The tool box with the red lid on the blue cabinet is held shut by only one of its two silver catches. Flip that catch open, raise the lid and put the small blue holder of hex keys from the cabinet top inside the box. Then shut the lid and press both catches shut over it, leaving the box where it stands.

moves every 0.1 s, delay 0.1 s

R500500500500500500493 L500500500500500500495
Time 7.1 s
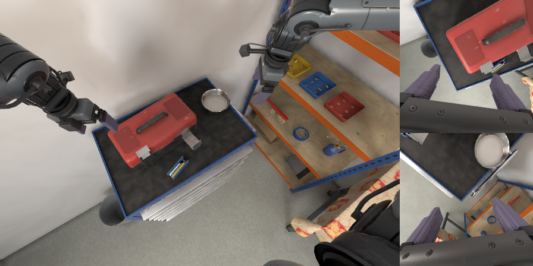C562 R546619348493599508509493599094e606527298 L419620312508599508600492501094e407538232

R497496501500499503500 L507496501502504499500
R492490502500496506487 L518490503506510496489
R488486502500495509500 L525485504508513495500
R487485502500495510493 L526484503508514494489
R488485502501495509500 L527484503508514494500
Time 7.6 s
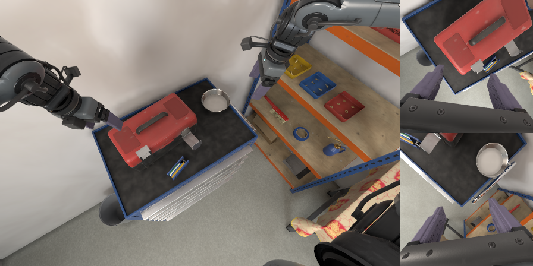C562 R542614349481598507504493600074e610529296 L429615313517597516597486483078e404536228

R488484502501495510493 L527485503508514494495
R488484502500495510500 L527484503509515494500
R488484502500495510494 L527485503509515494494
R486483503500495509500 L527484503508514494500
R485482502500495509493 L528484503508514494495
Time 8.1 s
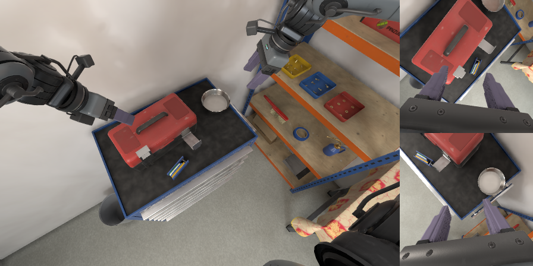C562 R535605350463593505495492600061e615532294 L444606315533591524587481454067e401536224

R485482502500495510500 L529484504508514494500
R485483502500495510493 L529485503508514494495
R485484501501494510500 L529487503509514494500
R486487500501495510495 L527488504509514495500
R487489500500495510500 L526490504508514495500
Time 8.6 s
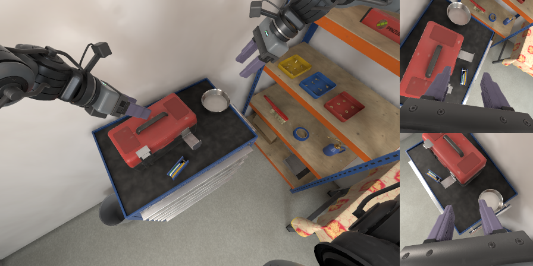C562 R527596351448585502488490599042e617534294 L458599316548583528571482432057e400537224

R487490500500495509500 L526491505508515494500
R487492500500495509500 L525494505508515494500
R488494499500495510500 L524496504508514494500
R488496498500495510500 L525497505509514494500
R486497497500495510500 L526498505509514494500
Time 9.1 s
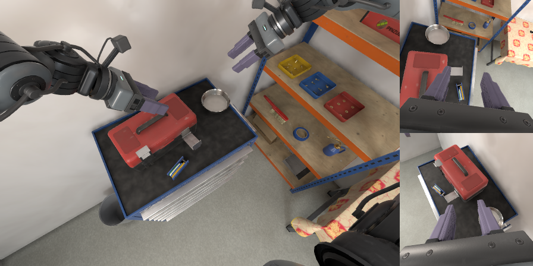C562 R520592351432573496480487597042e620540295 L473595319565572524545488412057e401541228

R484498498501495510500 L527498506508514494500
R484499497501495510500 L527499506508514494500
R488498497500496507500 L519499504507510496500
L508500501503504498500
R499500500
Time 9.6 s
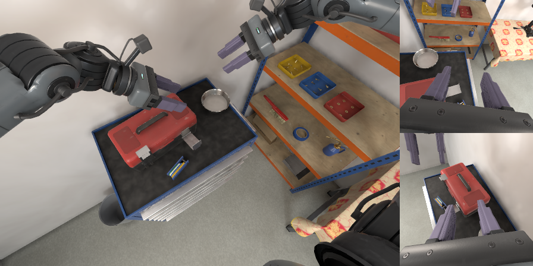C562 R513591349423564491475483595042e620543296 L484595321574564518526497404057e405545233

L500500500
hold
B500500505
B501500517
R499500500 B502500533
B502500547
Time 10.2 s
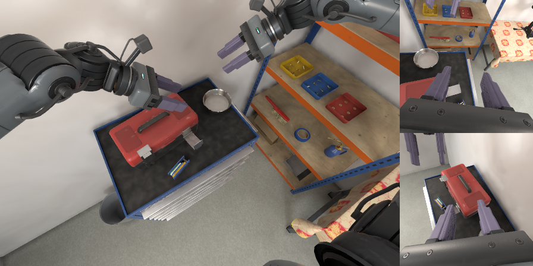C562 R513591350423563491475483595042e618543298 L485595321575564518526497404057e404545232

B502499559
B503499566
B503500568
B503500566
B502500561
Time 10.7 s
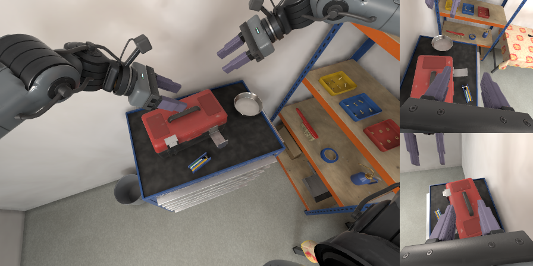C562 R513591350423564491475483595042e617543299 L484595321575564518526497404057e404546230

B502499550
B502499536
B501500520
hold
hold
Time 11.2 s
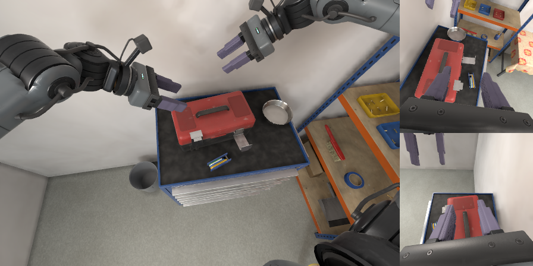C562 R513591350423564491475483595042e620543296 L484595321575564518526497404057e405546233

hold
hold
hold
hold
hold
R500503500 L500503500
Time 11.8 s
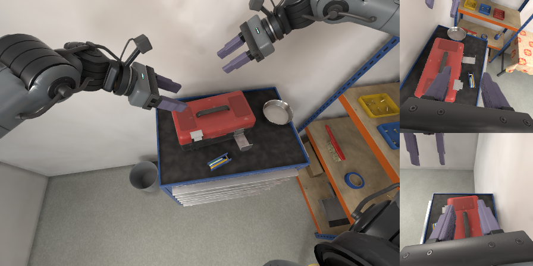C562 R513591350423563491475483595042e620543296 L484595321575564518526497404057e405545233

R500508500e500508500 L500508500e500509500
R500515500e500516500 L500515500e500516500
R500520500e500520500 L500521500e500520500
R500524500e500521500 L500524500e500522500
R500526500e500523500 L500526500e499524500
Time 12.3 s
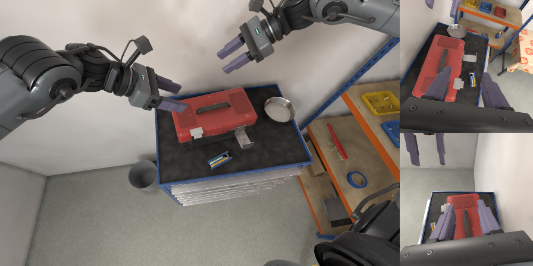C562 R513592350423564491475483595042e620542296 L484595321575564518526497404057e405545233

R500524500e500523500 L500525500e499524500
R500521500e500522500 L500521500e500522500
R500520500e500522500 L500520500e500521500
R500520500e500521500 L500520500e500520500
R500520500e500520500 L500520500e500520500
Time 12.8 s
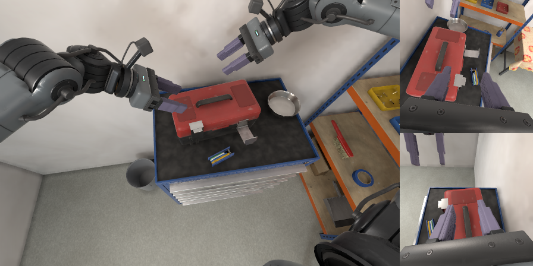C562 R513592350423563491475483595042e620544296 L484596321575564518526496404057e405546233

R500520500e500520500 L500520500e500520500
R500521500e500520500 L500521500e500520500
R500521500e500520500 L500521500e500520500
R500519500e500520500 L500519500e500520500
R500518500e500520500 L500518500e500520500
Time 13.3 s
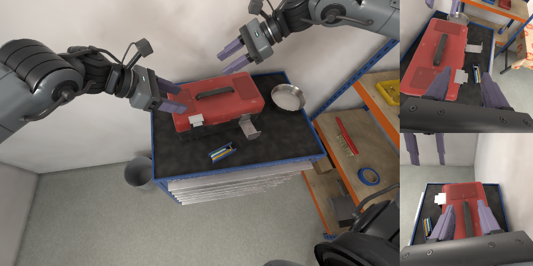C562 R513593350423563491475483595042e620544296 L484596321575564518526496404057e405546234

R500518500e500520500 L500518500e500519500
R500515500e500518499 L500515500e500517499
R500509500e500512499 L500508500e501511499
hold
hold
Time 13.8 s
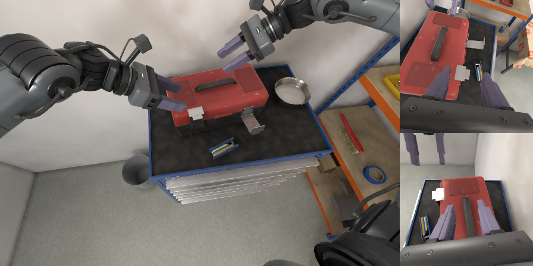C562 R513590350423563491475483595042e620543296 L484594321575564518526497404057e405545233

R500500500
hold
hold
R493511499 L505511501
R486521497 L510521503
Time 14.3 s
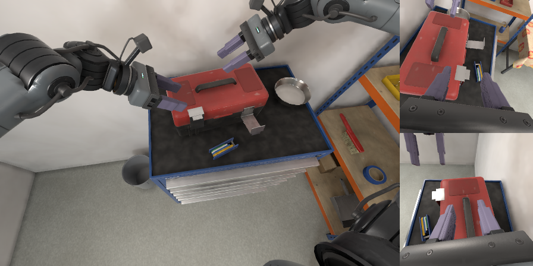C562 R513591350423563491475483595042e620543296 L485595321575564518526497404057e405545233

R483523495500499500500 L512523504
R484519496 L511519504
R491511498500500501500 L507511502
R497504499
R500500500
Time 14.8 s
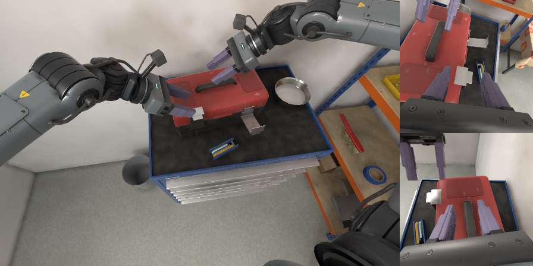C562 R506600348423563491474483595042e616543300 L490604322575564518526496404057e407550237

hold
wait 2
R492512500 L508511502
R483523500 L516520505
R481525499 L517521504
R484520499500500500500 L512517503500499500500
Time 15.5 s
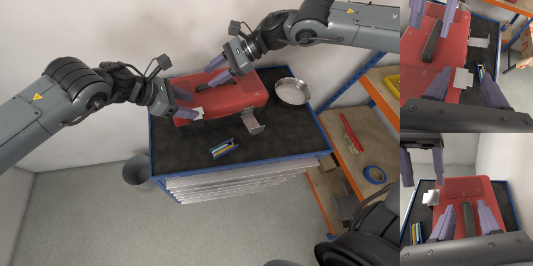C562 R502605348423563490474483595042e613543302 L493608323575564518526496404057e409553239

R488516499 L506515501
R492511500 L503512500
R496506500 L500506500
hold
hold
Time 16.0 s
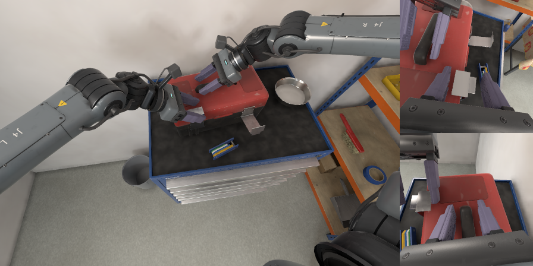C562 R496613348423563490474483595042e607544306 L497614324575564519527497404057e411556241

R500500499500500500460
R500500500500500500460
R500500500500500500460
R500500499500500500460
hold
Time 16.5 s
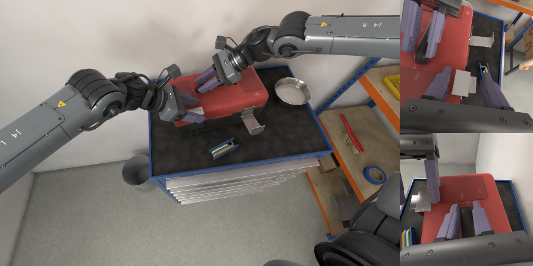C562 R496613348423563490474483595022e607544306 L497614324575564519527497404057e411556241

hold
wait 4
L502504492
L504504486
L505504484
L505504482
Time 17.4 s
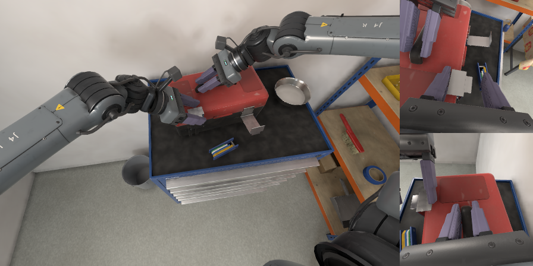C562 R496613347423563489473483595022e607544306 L497614322574564520528498404059e408556239

L506504478
L507504476497502500500
L506506477500501501500
L506508479505501502500
L506508479509500503500
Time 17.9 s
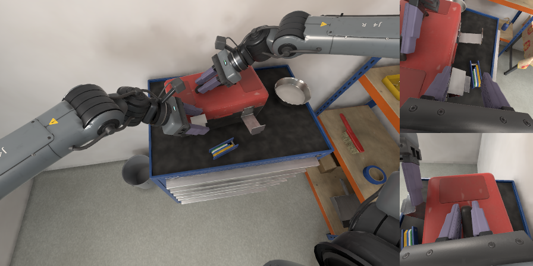C562 R496613347423563489473484595022e607544306 L500616313574564521527499404057e405557236

L506512478511500504500
L506515479512501503500
L506516481512500503500
L504510488507500502500
hold
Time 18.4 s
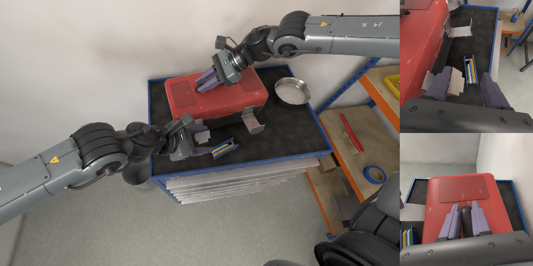C562 R496613347423563490473483595022e607544306 L503622302570563534526521406057e398560231

L500500501500500500500
hold
hold
R500498502499500500500 L488487495504500502517
R499496503497500499500 L476475491508499504524
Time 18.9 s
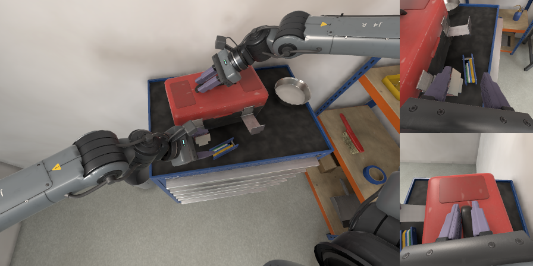C562 R496613347423563490474483595022e607544306 L503623301570563535526524406057e398560230

R498493505494500498500 L472474493512498506500
R497489507491500498500 L475480497514498507530
R497487509489500497500 L478484499515498507500e488488478
R497487511489500497500 L479487501516498508512
R496488511489501497500 L479488507516498508500
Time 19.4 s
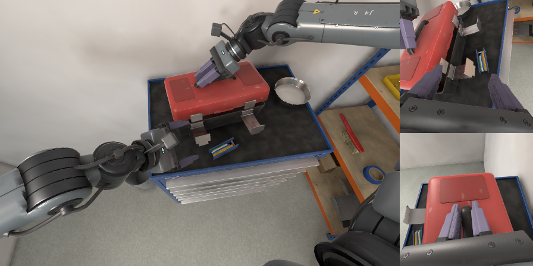C562 R495609351427565477473503596022e599541310 L488611298559558555524552418093e388551215

R497487512488501497500 L480489513515498507500
R497488513488500497500 L481489520515498507500
R497490514488500497500 L481489527515498507500
R496491514488500497500 L483489536514498507500
R497492513489501497500 L484490543514497507500e506502512
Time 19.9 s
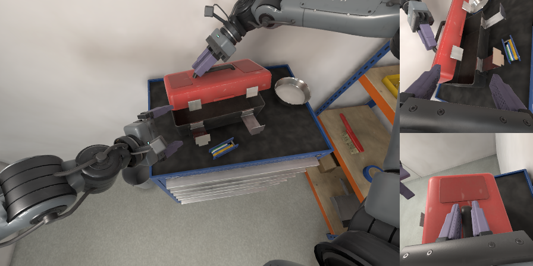C563 R493604358431562462474528592022e587542315 L477604311550548572518576437093e386553213

R498494508493501499500 L488493544512498506500e509503517
L493497542510498505500e511506520
L503504539507499503500e514509524
L511510534504499501500
L512510527
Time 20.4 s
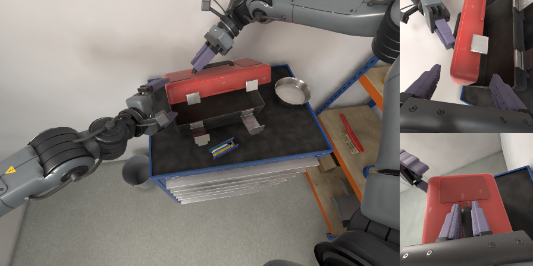C562 R493603359432560459475534591022e584543316 L476605332544539581514586451093e393556225

L510508519501500500500
L505504510
L502502503
hold
L500500500500500500460
L500500500500500500460
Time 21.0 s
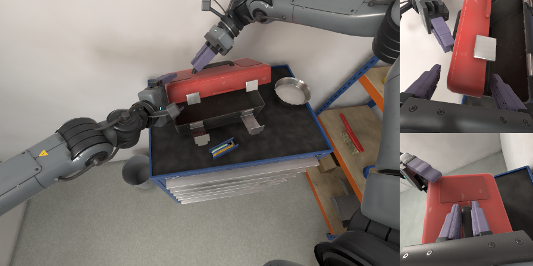C562 R493603359432560459475534591022e585543316 L479607337545538581514586452093e397559229

L500500500500500500460
hold
L500499501500500500460
L500499501500500500460
L500500500500500500460
L500501500500500500490
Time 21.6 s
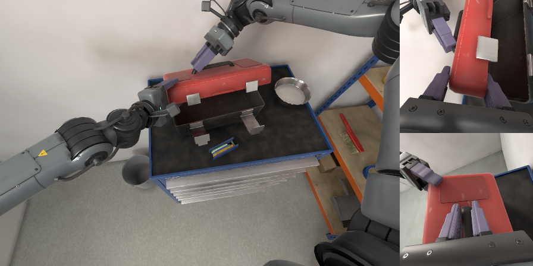C562 R493604359432560458475534591022e585543316 L479607338544538581514587452060e397558229

L500501500500500500490
L500501500500500500490
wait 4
R500498502500500500525
hold
hold
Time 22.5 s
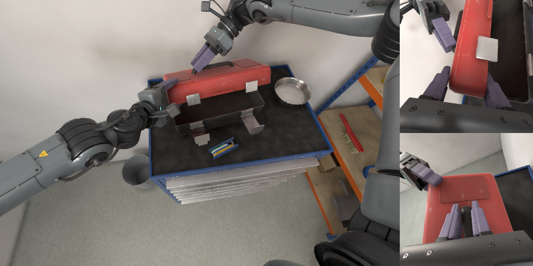C562 R493604359432561458475534591022e584543316 L479607337544538581514587452060e397559229

hold
hold
hold
hold
hold
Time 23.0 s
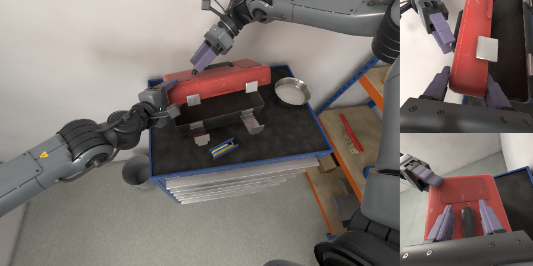C562 R493603360432560459475534591047e584543316 L479607337544538581514587452060e397559229

R507494504502501501500
R520480512506502502500
R534476516509505501500
R544485516509509500500
R549493515507513499500e541495480
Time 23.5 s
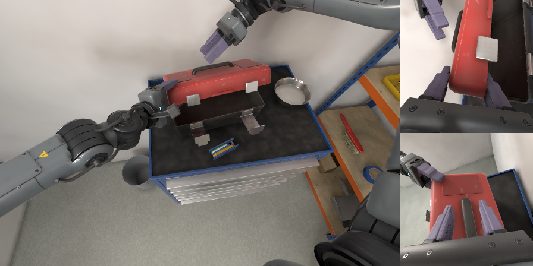C562 R506595365428563471482523596047e595538310 L479607337544538581514587452060e397559229

R551496514507514499500e542500479
R551496514507513499500e541502477
R551497513507513499500
R552498511507514499500
R552500508507514500500
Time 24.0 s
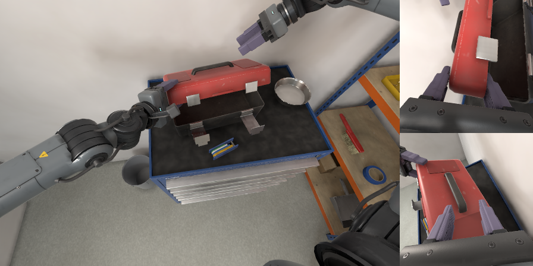C562 R535593372425566500509510599047e618540297 L479607337544538581514587452060e397559229

R552502505506513500500e538530475
R551504503505513500500e535551480 L500500501499500500500
R543507495505510500500e525572487 L499496505495500499500
R530512483504503498500e511573495 L498489511488500497500e504494502
R516516469503495495500e502560497 L496486516484500496500e514481510
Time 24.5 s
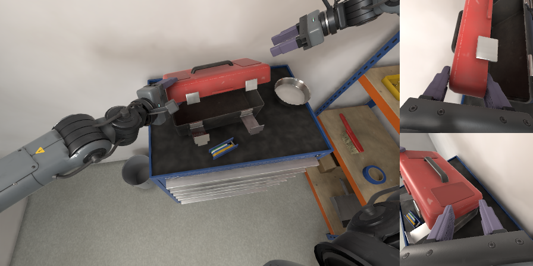C562 R558596371427565520527500596047e632570288 L479605339545544578515582445060e398557230

R506522457501489492500e503534493 L495486518483500495500
R495521452500485492500e505514490 L495487518484499495512
R490521452500484492500e508500488 L494488519484499496500
R485519453500485492500e508493490 L493488524487499496500
R480517455500486493500e505493495 L491487532492499497500
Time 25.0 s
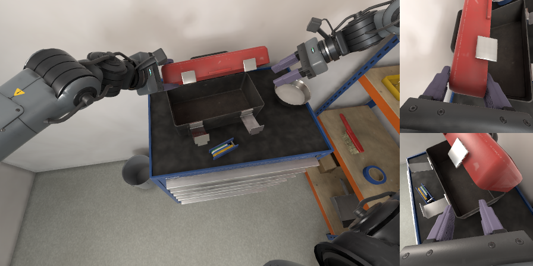C562 R555608346434575504502496600047e635580283 L476598350551563559520558421060e410548239

R474514457500486494500e502491499 L489487537496498498500
R469511460500487494500e499486503 L490491534498498499500
R466511461500488494500 L494496523
R465510461500488495500 L497498510
R465510461500488495500
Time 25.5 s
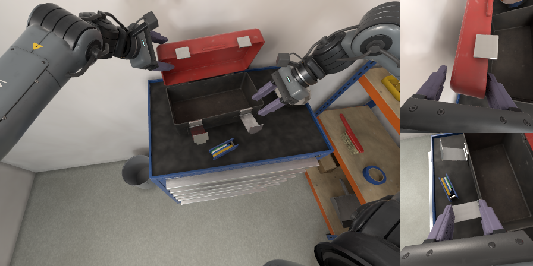C562 R538615324444582490477496597047e634572285 L472594364551565557523554419072e424548247

R464510461500487495500
R465513463500488495500
R467518464500489495500
R471525469500490495510 L500500500
R477533477500492496500
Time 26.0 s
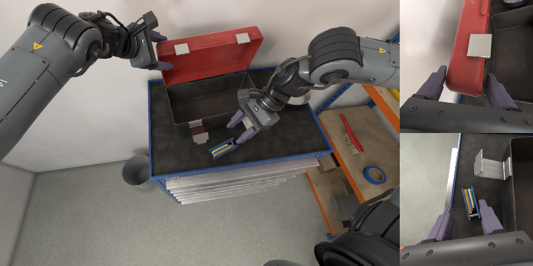C562 R522623305455587480458499591047e626557294 L472594364551564557523554419072e424548247

R484530485500495498500
R493515494
hold
hold
hold
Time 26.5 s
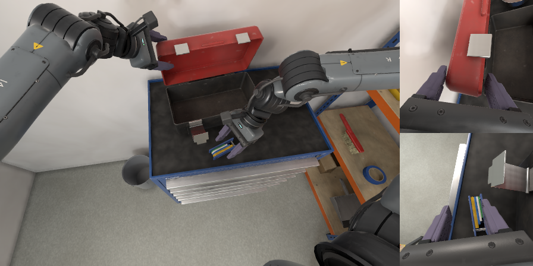C562 R516632300459588477452500588057e616550302 L472594364551564557523554419072e424548247

hold
hold
R497514500
R494529500
R492532503e481498513
R492528507500501500500e480496512
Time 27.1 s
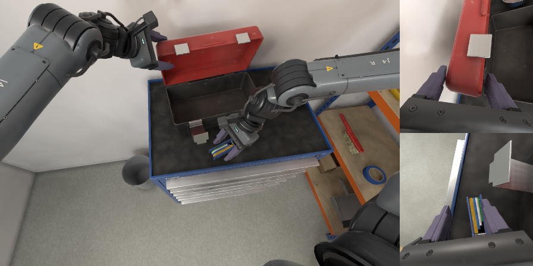C562 R514642301459588477452501588057e611549306 L472594364551564557523554419072e424548247

R493523509e480494511
R494518507e482493509
R496515503e487494506
R498512501e490497504
R500506499e495498502
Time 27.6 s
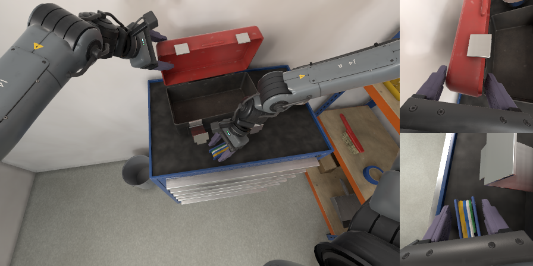C562 R511651304459588477453501588057e603547310 L472593364551564557523554419072e424548247

R500502500
hold
R500500500500500500460
R500500500500500500460
R500500500500500500460
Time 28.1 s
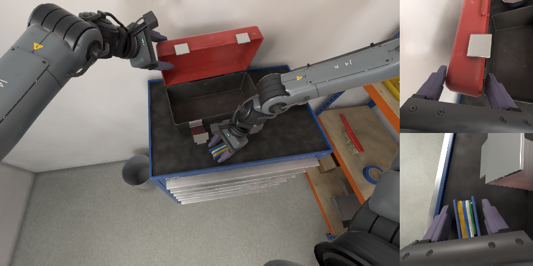C562 R511652304459588478453501588057e601546310 L472594364551564557523554419072e424548247

R500500500500500500460
R500500500500500500462
hold
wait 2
R503490498
R505478496500500500500
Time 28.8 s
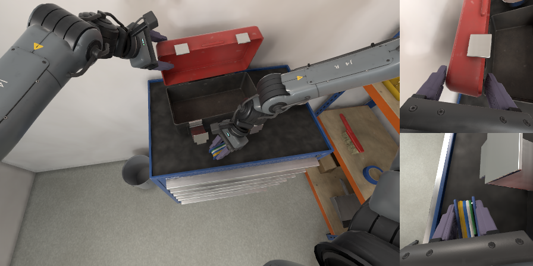C562 R512650303459588478453501588036e603546310 L472594364551564557523554419072e424548247

R508467492
R511460490
R510454496500501500500
R506452506500503500500
R501457517500506500500e512494487
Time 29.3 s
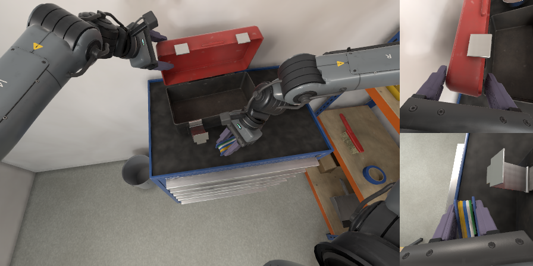C562 R516628302458588479455500589036e615542299 L472594364551564557523554419072e424548247

R496467526500508500500e502492494
R490480538500510500500e490490503
R485491548500513499500e480488510
R482497552500514500500
R481500551501514500500
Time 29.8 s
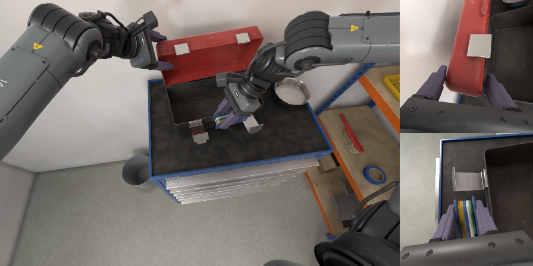C562 R512619320455588486472501596036e612538300 L472594364551564557523554419072e424548247

R482506548501513500500
R483513544501512500500
R484525535
R484535527500503501500
R487542519
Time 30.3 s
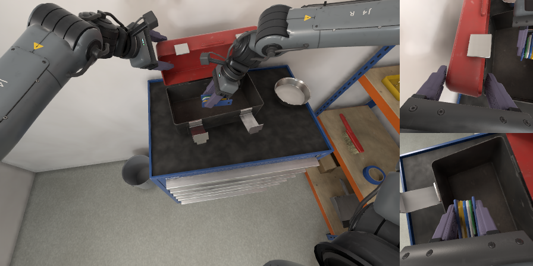C562 R501629344453588495491501600036e594537310 L472594364551564557523554419072e424548247

R490544514501500500500e479521516
R494542509
R498537505
R501526502
R501515500
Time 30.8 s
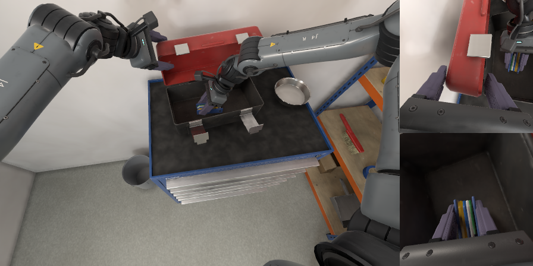C562 R498649349453588495491500600036e586545316 L472594364551564557523554419072e424548247

R500506500
hold
hold
R500501500500500500523
hold
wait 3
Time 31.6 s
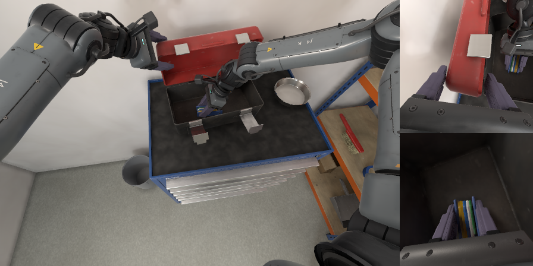C562 R498651349453588496490500600044e585547317 L472594364551564557523554419072e424548247

hold
hold
hold
R504488500
R510468501
R517455500
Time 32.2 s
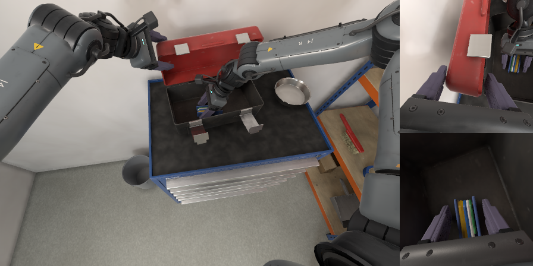C562 R499649349453588496490500600059e586546316 L472594364551564557523554419072e424548247

R524455498e531484483
R530460497499501500500
R534466499500502502500
R539473504500504505500
R544481508500507508500
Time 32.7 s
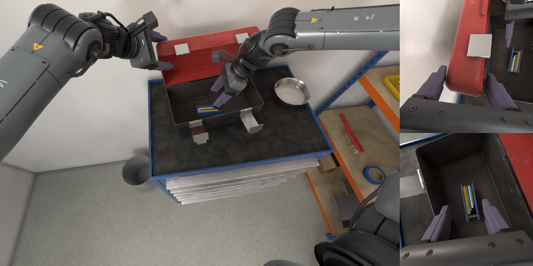C562 R515625349450587497493499600059e609540303 L472594364551564557523554419072e424548247

R548486510500509510500
R549488511501510510500e550551469
R548489511501510510500e540569471 L502501493
R548490511500509510500e527578475 L505503481501500501500
R547490512500509510500e514572477 L508507470503500501460
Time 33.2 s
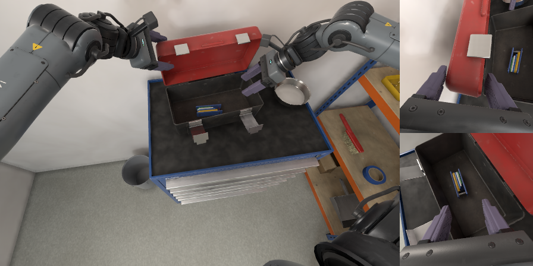C562 R541617354435576509511498599059e633572287 L472594362551564558523554419072e420547244

R544489512500509510500e506555480 L511512464505501501460
R540487513500509508497e506525484 L510515466508501502460
R531482517500507506500e506498490 L508513473513500504500
R520477522501506503493 L507513479516500505460
R509473525501505501500 L507516480516501505460
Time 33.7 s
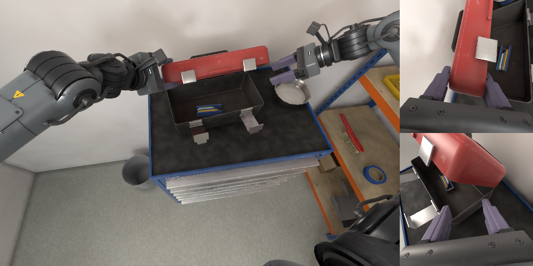C562 R560610361426565518525500597059e635585281 L476599347548557567520567429057e405550235

R500471525500504500495 L506516483515502504490
R492471524500504500500 L506516485514502504490
R481477518499500499500 L505512489509501502490
R468486509496493499500 L503506495
R458491503495488499500
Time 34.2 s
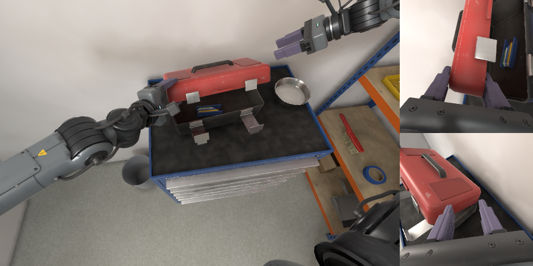C562 R556595373427565520528502596046e630562290 L479607338543537582514588454057e397559229

R453494499495487499500
R452498496494486500500 L501502499498501500500
R453501493493486500500e463477525
R455502492493485501500
R457503490492485501500
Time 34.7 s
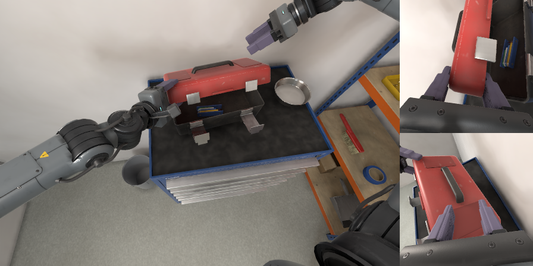C562 R533594372426567496505512599046e616545300 L479607338543537582514587453057e397559229

R459504489492485501500
R460506489492484501500
R465511488491487501500
R472517488490492499500
R481520489492497499500
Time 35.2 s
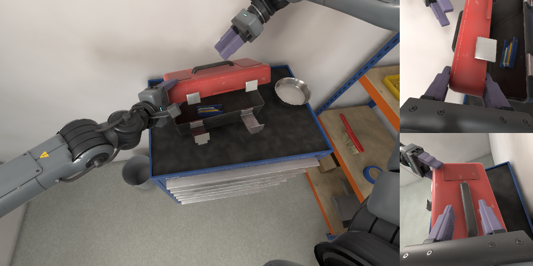C562 R509598366431562463476529593046e590543314 L479607338543537582514587453057e397559229

R488516491
R495510494499500500500
hold
hold
R501500500500501500460
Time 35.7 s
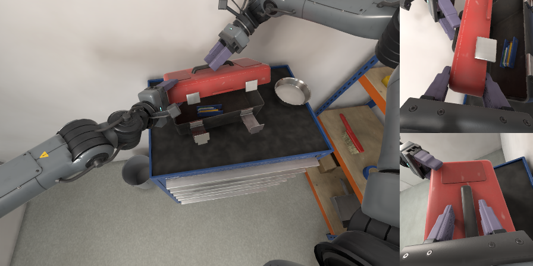C562 R505604362432560458475535590046e588546315 L479607338543537582514587453057e397559229

R500500500500500500460
R500500500500500500460
hold
hold
R500500500500500500463
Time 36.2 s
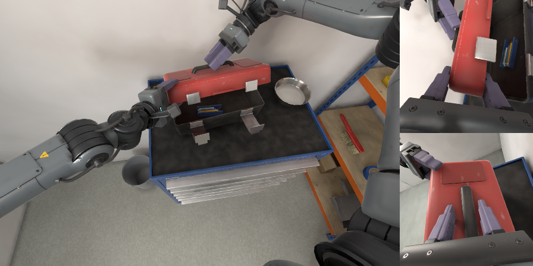C562 R505604363432560458475535590030e589546315 L479607338543537582514587453057e397559229

hold
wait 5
L500501500498500499527
hold
hold
hold
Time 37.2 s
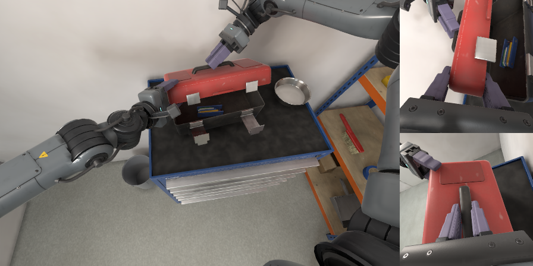C562 R505604363432560459476535591022e589546315 L479607337544537582513587453057e397559229

hold
hold
hold
hold
L495495491
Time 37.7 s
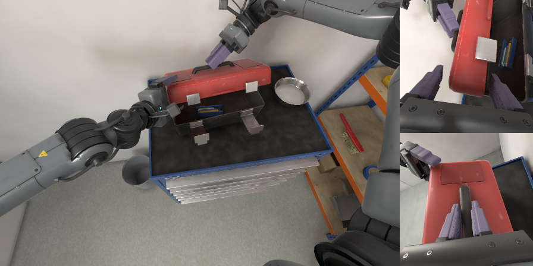C562 R505604363432560459476534591022e589546315 L479607337544538581514586452084e397559229

L485487474
R500499498 L483487461499501499492
R500500496501500501500 L489494457497502498500
R503504491504500501500 L500505456494503496475e484494472
R506508484508500502500 L510515455491505494500
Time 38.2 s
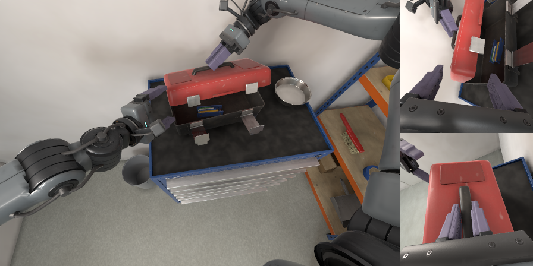C562 R505605361431561461475531592022e592546314 L474604318547541578515584447082e387555214

R507513479511499503500e533501487 L516521454489506493460
R507516479512499504500e532503486 L518524454489506492500
R506514484509500503500 L518524458490505492472
R504510490503500501500 L520527465489505493500
R503507496500499500500 L523530477490504494482
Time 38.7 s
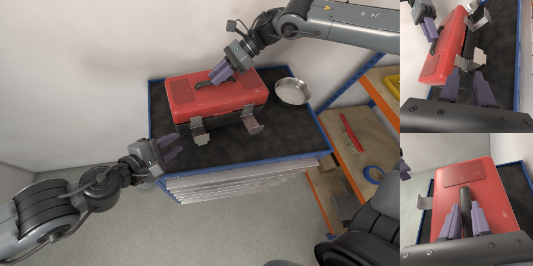C563 R508612352428564473474512596022e606548308 L483617295560548564520569430025e382561208

R502506498500499500500 L526534491492502496500
R502507498501500500500 L529536502493500498489
R502510497 L530535511494500499500
R502511497501499499500 L527526518496500499500e522514534
L522513524497500499500e521504530
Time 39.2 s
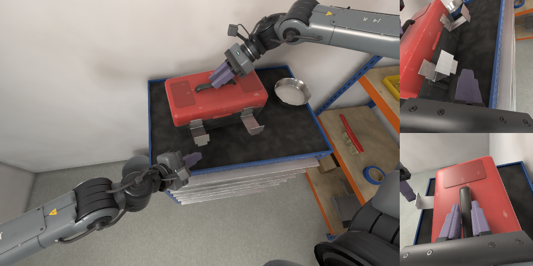C562 R508613351427563474474509596022e608549307 L498634297564552557522559422000e391572223

R502511497 L513497523495500499500e517494522
Re497502502 L503481518491500498500e509483511
L495472517488500497500e507476507
Re498498501 L492471522486499496500
R502511496 L492477524484499495500
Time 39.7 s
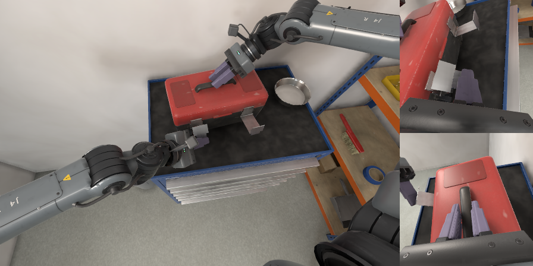C562 R508612351427563474473508596022e608549307 L501625308567558546524542413000e397563230

L492481526484499495500
L492487523487500497500
L494492516
L496496511498500500500
L496495514
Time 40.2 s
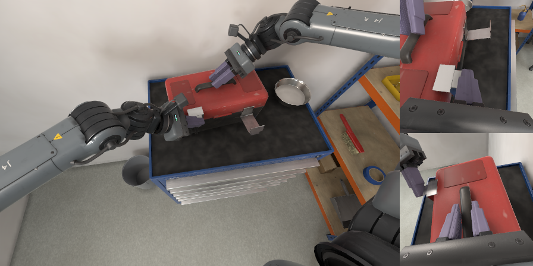C562 R508613352426563475474508596022e608548307 L498620318570563534525523406000e403560235

L495494517
L495493519502498500500
L496493517
hold
L499493511
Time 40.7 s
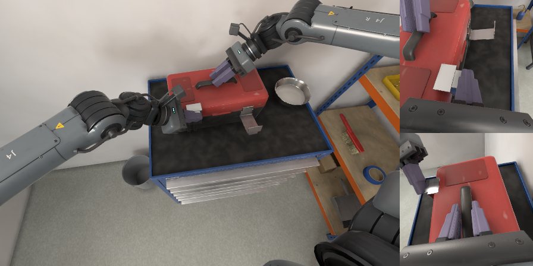C562 R508613354426564478477506597022e609549307 L496619322570564532524521405000e405559237

hold
hold
L506499491
L515505474505497499500
L530512472507499500500
L540519479510499502500
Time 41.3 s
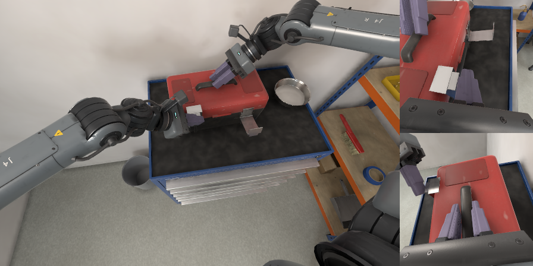C562 R508613352427564475475508596023e608549307 L499620317570563535525524406000e403560235

L546518487512500503500
L546518489512500503500
L545518490512500503500
L546519489511500503500e529513521
L546518490511500503500
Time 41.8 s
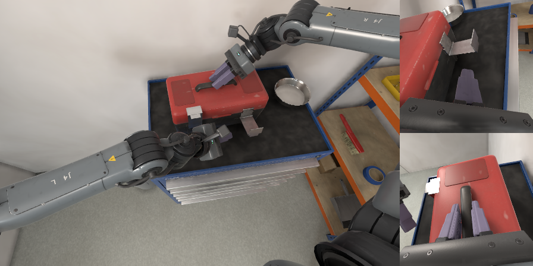C562 R508613351427563475474509596023e608549307 L523630309566558548524544413000e412568243

L544518493511500503500
L540519505508499502500
L533517517504500501500
L520502520501500501500
L508486517498500500500
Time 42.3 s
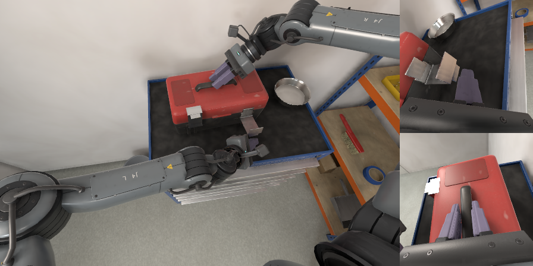C562 R508613351427563475474509596022e608549307 L547639312564552557522558422000e433577253

L500474514494500498500
L495468516490499497500
L491469521486499496500
L490474524484499496500
L491479525483499496500
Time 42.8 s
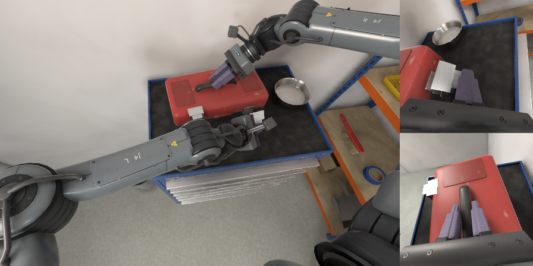C562 R508614351427563475474508596022e608549307 L547627319567557549523546414000e434570253

L492484526484499496500
L493490521490500497500
L495495513496500499500
L495496513
L493494517
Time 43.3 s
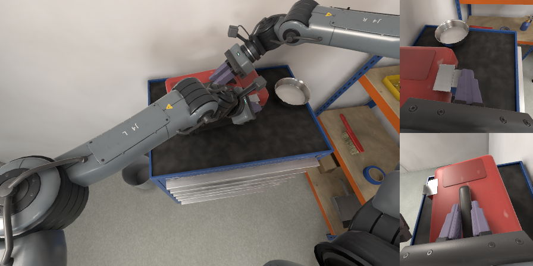C562 R508613352427563474473508596022e608548307 L544620330570563534525524406000e440566255

L491493519501498499500
L489493519
L488493517
L488493514
hold
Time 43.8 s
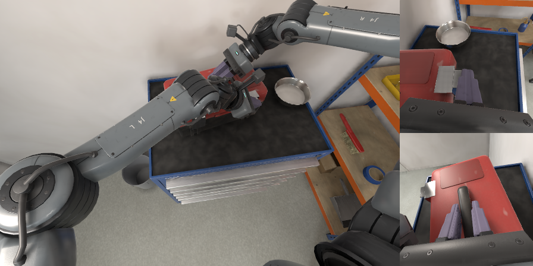C562 R507613352427563474472507596023e607548308 L545619334571563532524522405000e444566256

hold
L489494491
R506507494496502497524 L488494472502497501510
L485491463501495500500
L486491460498494499531
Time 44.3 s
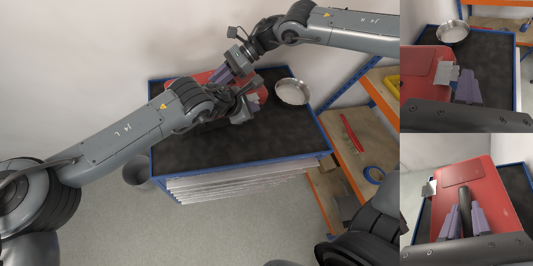C562 R508614351427563473472509596029e607548307 L541617324569562536528523407000e433566253

L479485466496491498500
R501504499499501499500 L470479473495488497540
R504499500 L467476475494486496527
R510492502500500499500 L467476475493486496534
R519477506503500500500 L467476476493486497500
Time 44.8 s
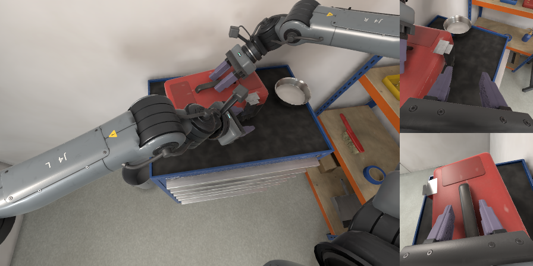C562 R509613351427563473473510596047e608548307 L527607310565562544547513413058e417563246

R528466507504502501516 L466476477493486497529
R538468503504507500500 L467476476493486496500
R544476497503512500531 L469479477494487497500
R547481494502514500500 L481487485496492498500
R549483493502515500540 L493496495
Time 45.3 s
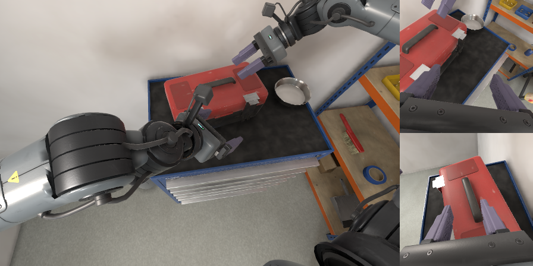C562 R528598352424564487486503599059e622550296 L510595298556564553568501427094e403556234

R549482493502515500527
R545485492501513500500e513557484
R528492494500508499500 L500500500
R511498498
R502499501
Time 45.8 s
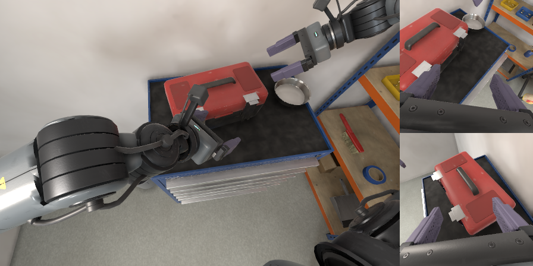C562 R548591348423564506508500600094e634577285 L509595298556564552568499427094e401556233

hold
hold
hold
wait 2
L500500500500499500500
hold
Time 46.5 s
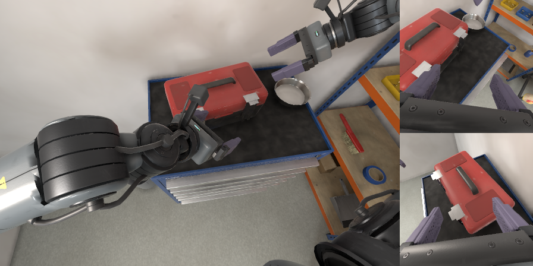C562 R549591349424564505508501600094e634576285 L509595298556564553569499427094e401556233

hold
hold
hold
hold
hold
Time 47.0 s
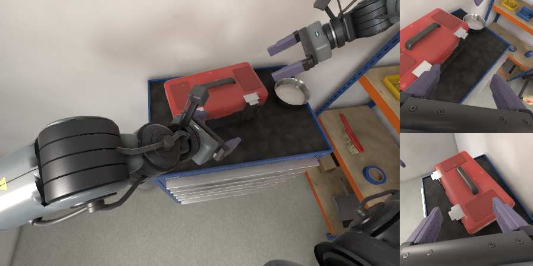C562 R549591349424564505508501600094e634576285 L509595298556564553569499428094e402555233

hold
hold
hold
hold
hold
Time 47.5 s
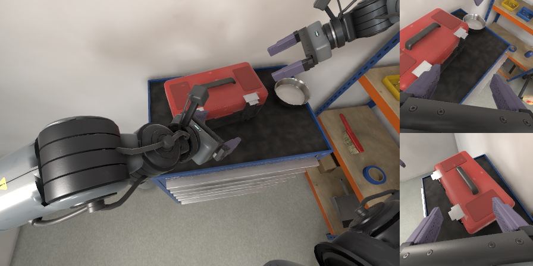C562 R549591349424564505508501600094e634576285 L509595298556564553569499428094e402555233

done
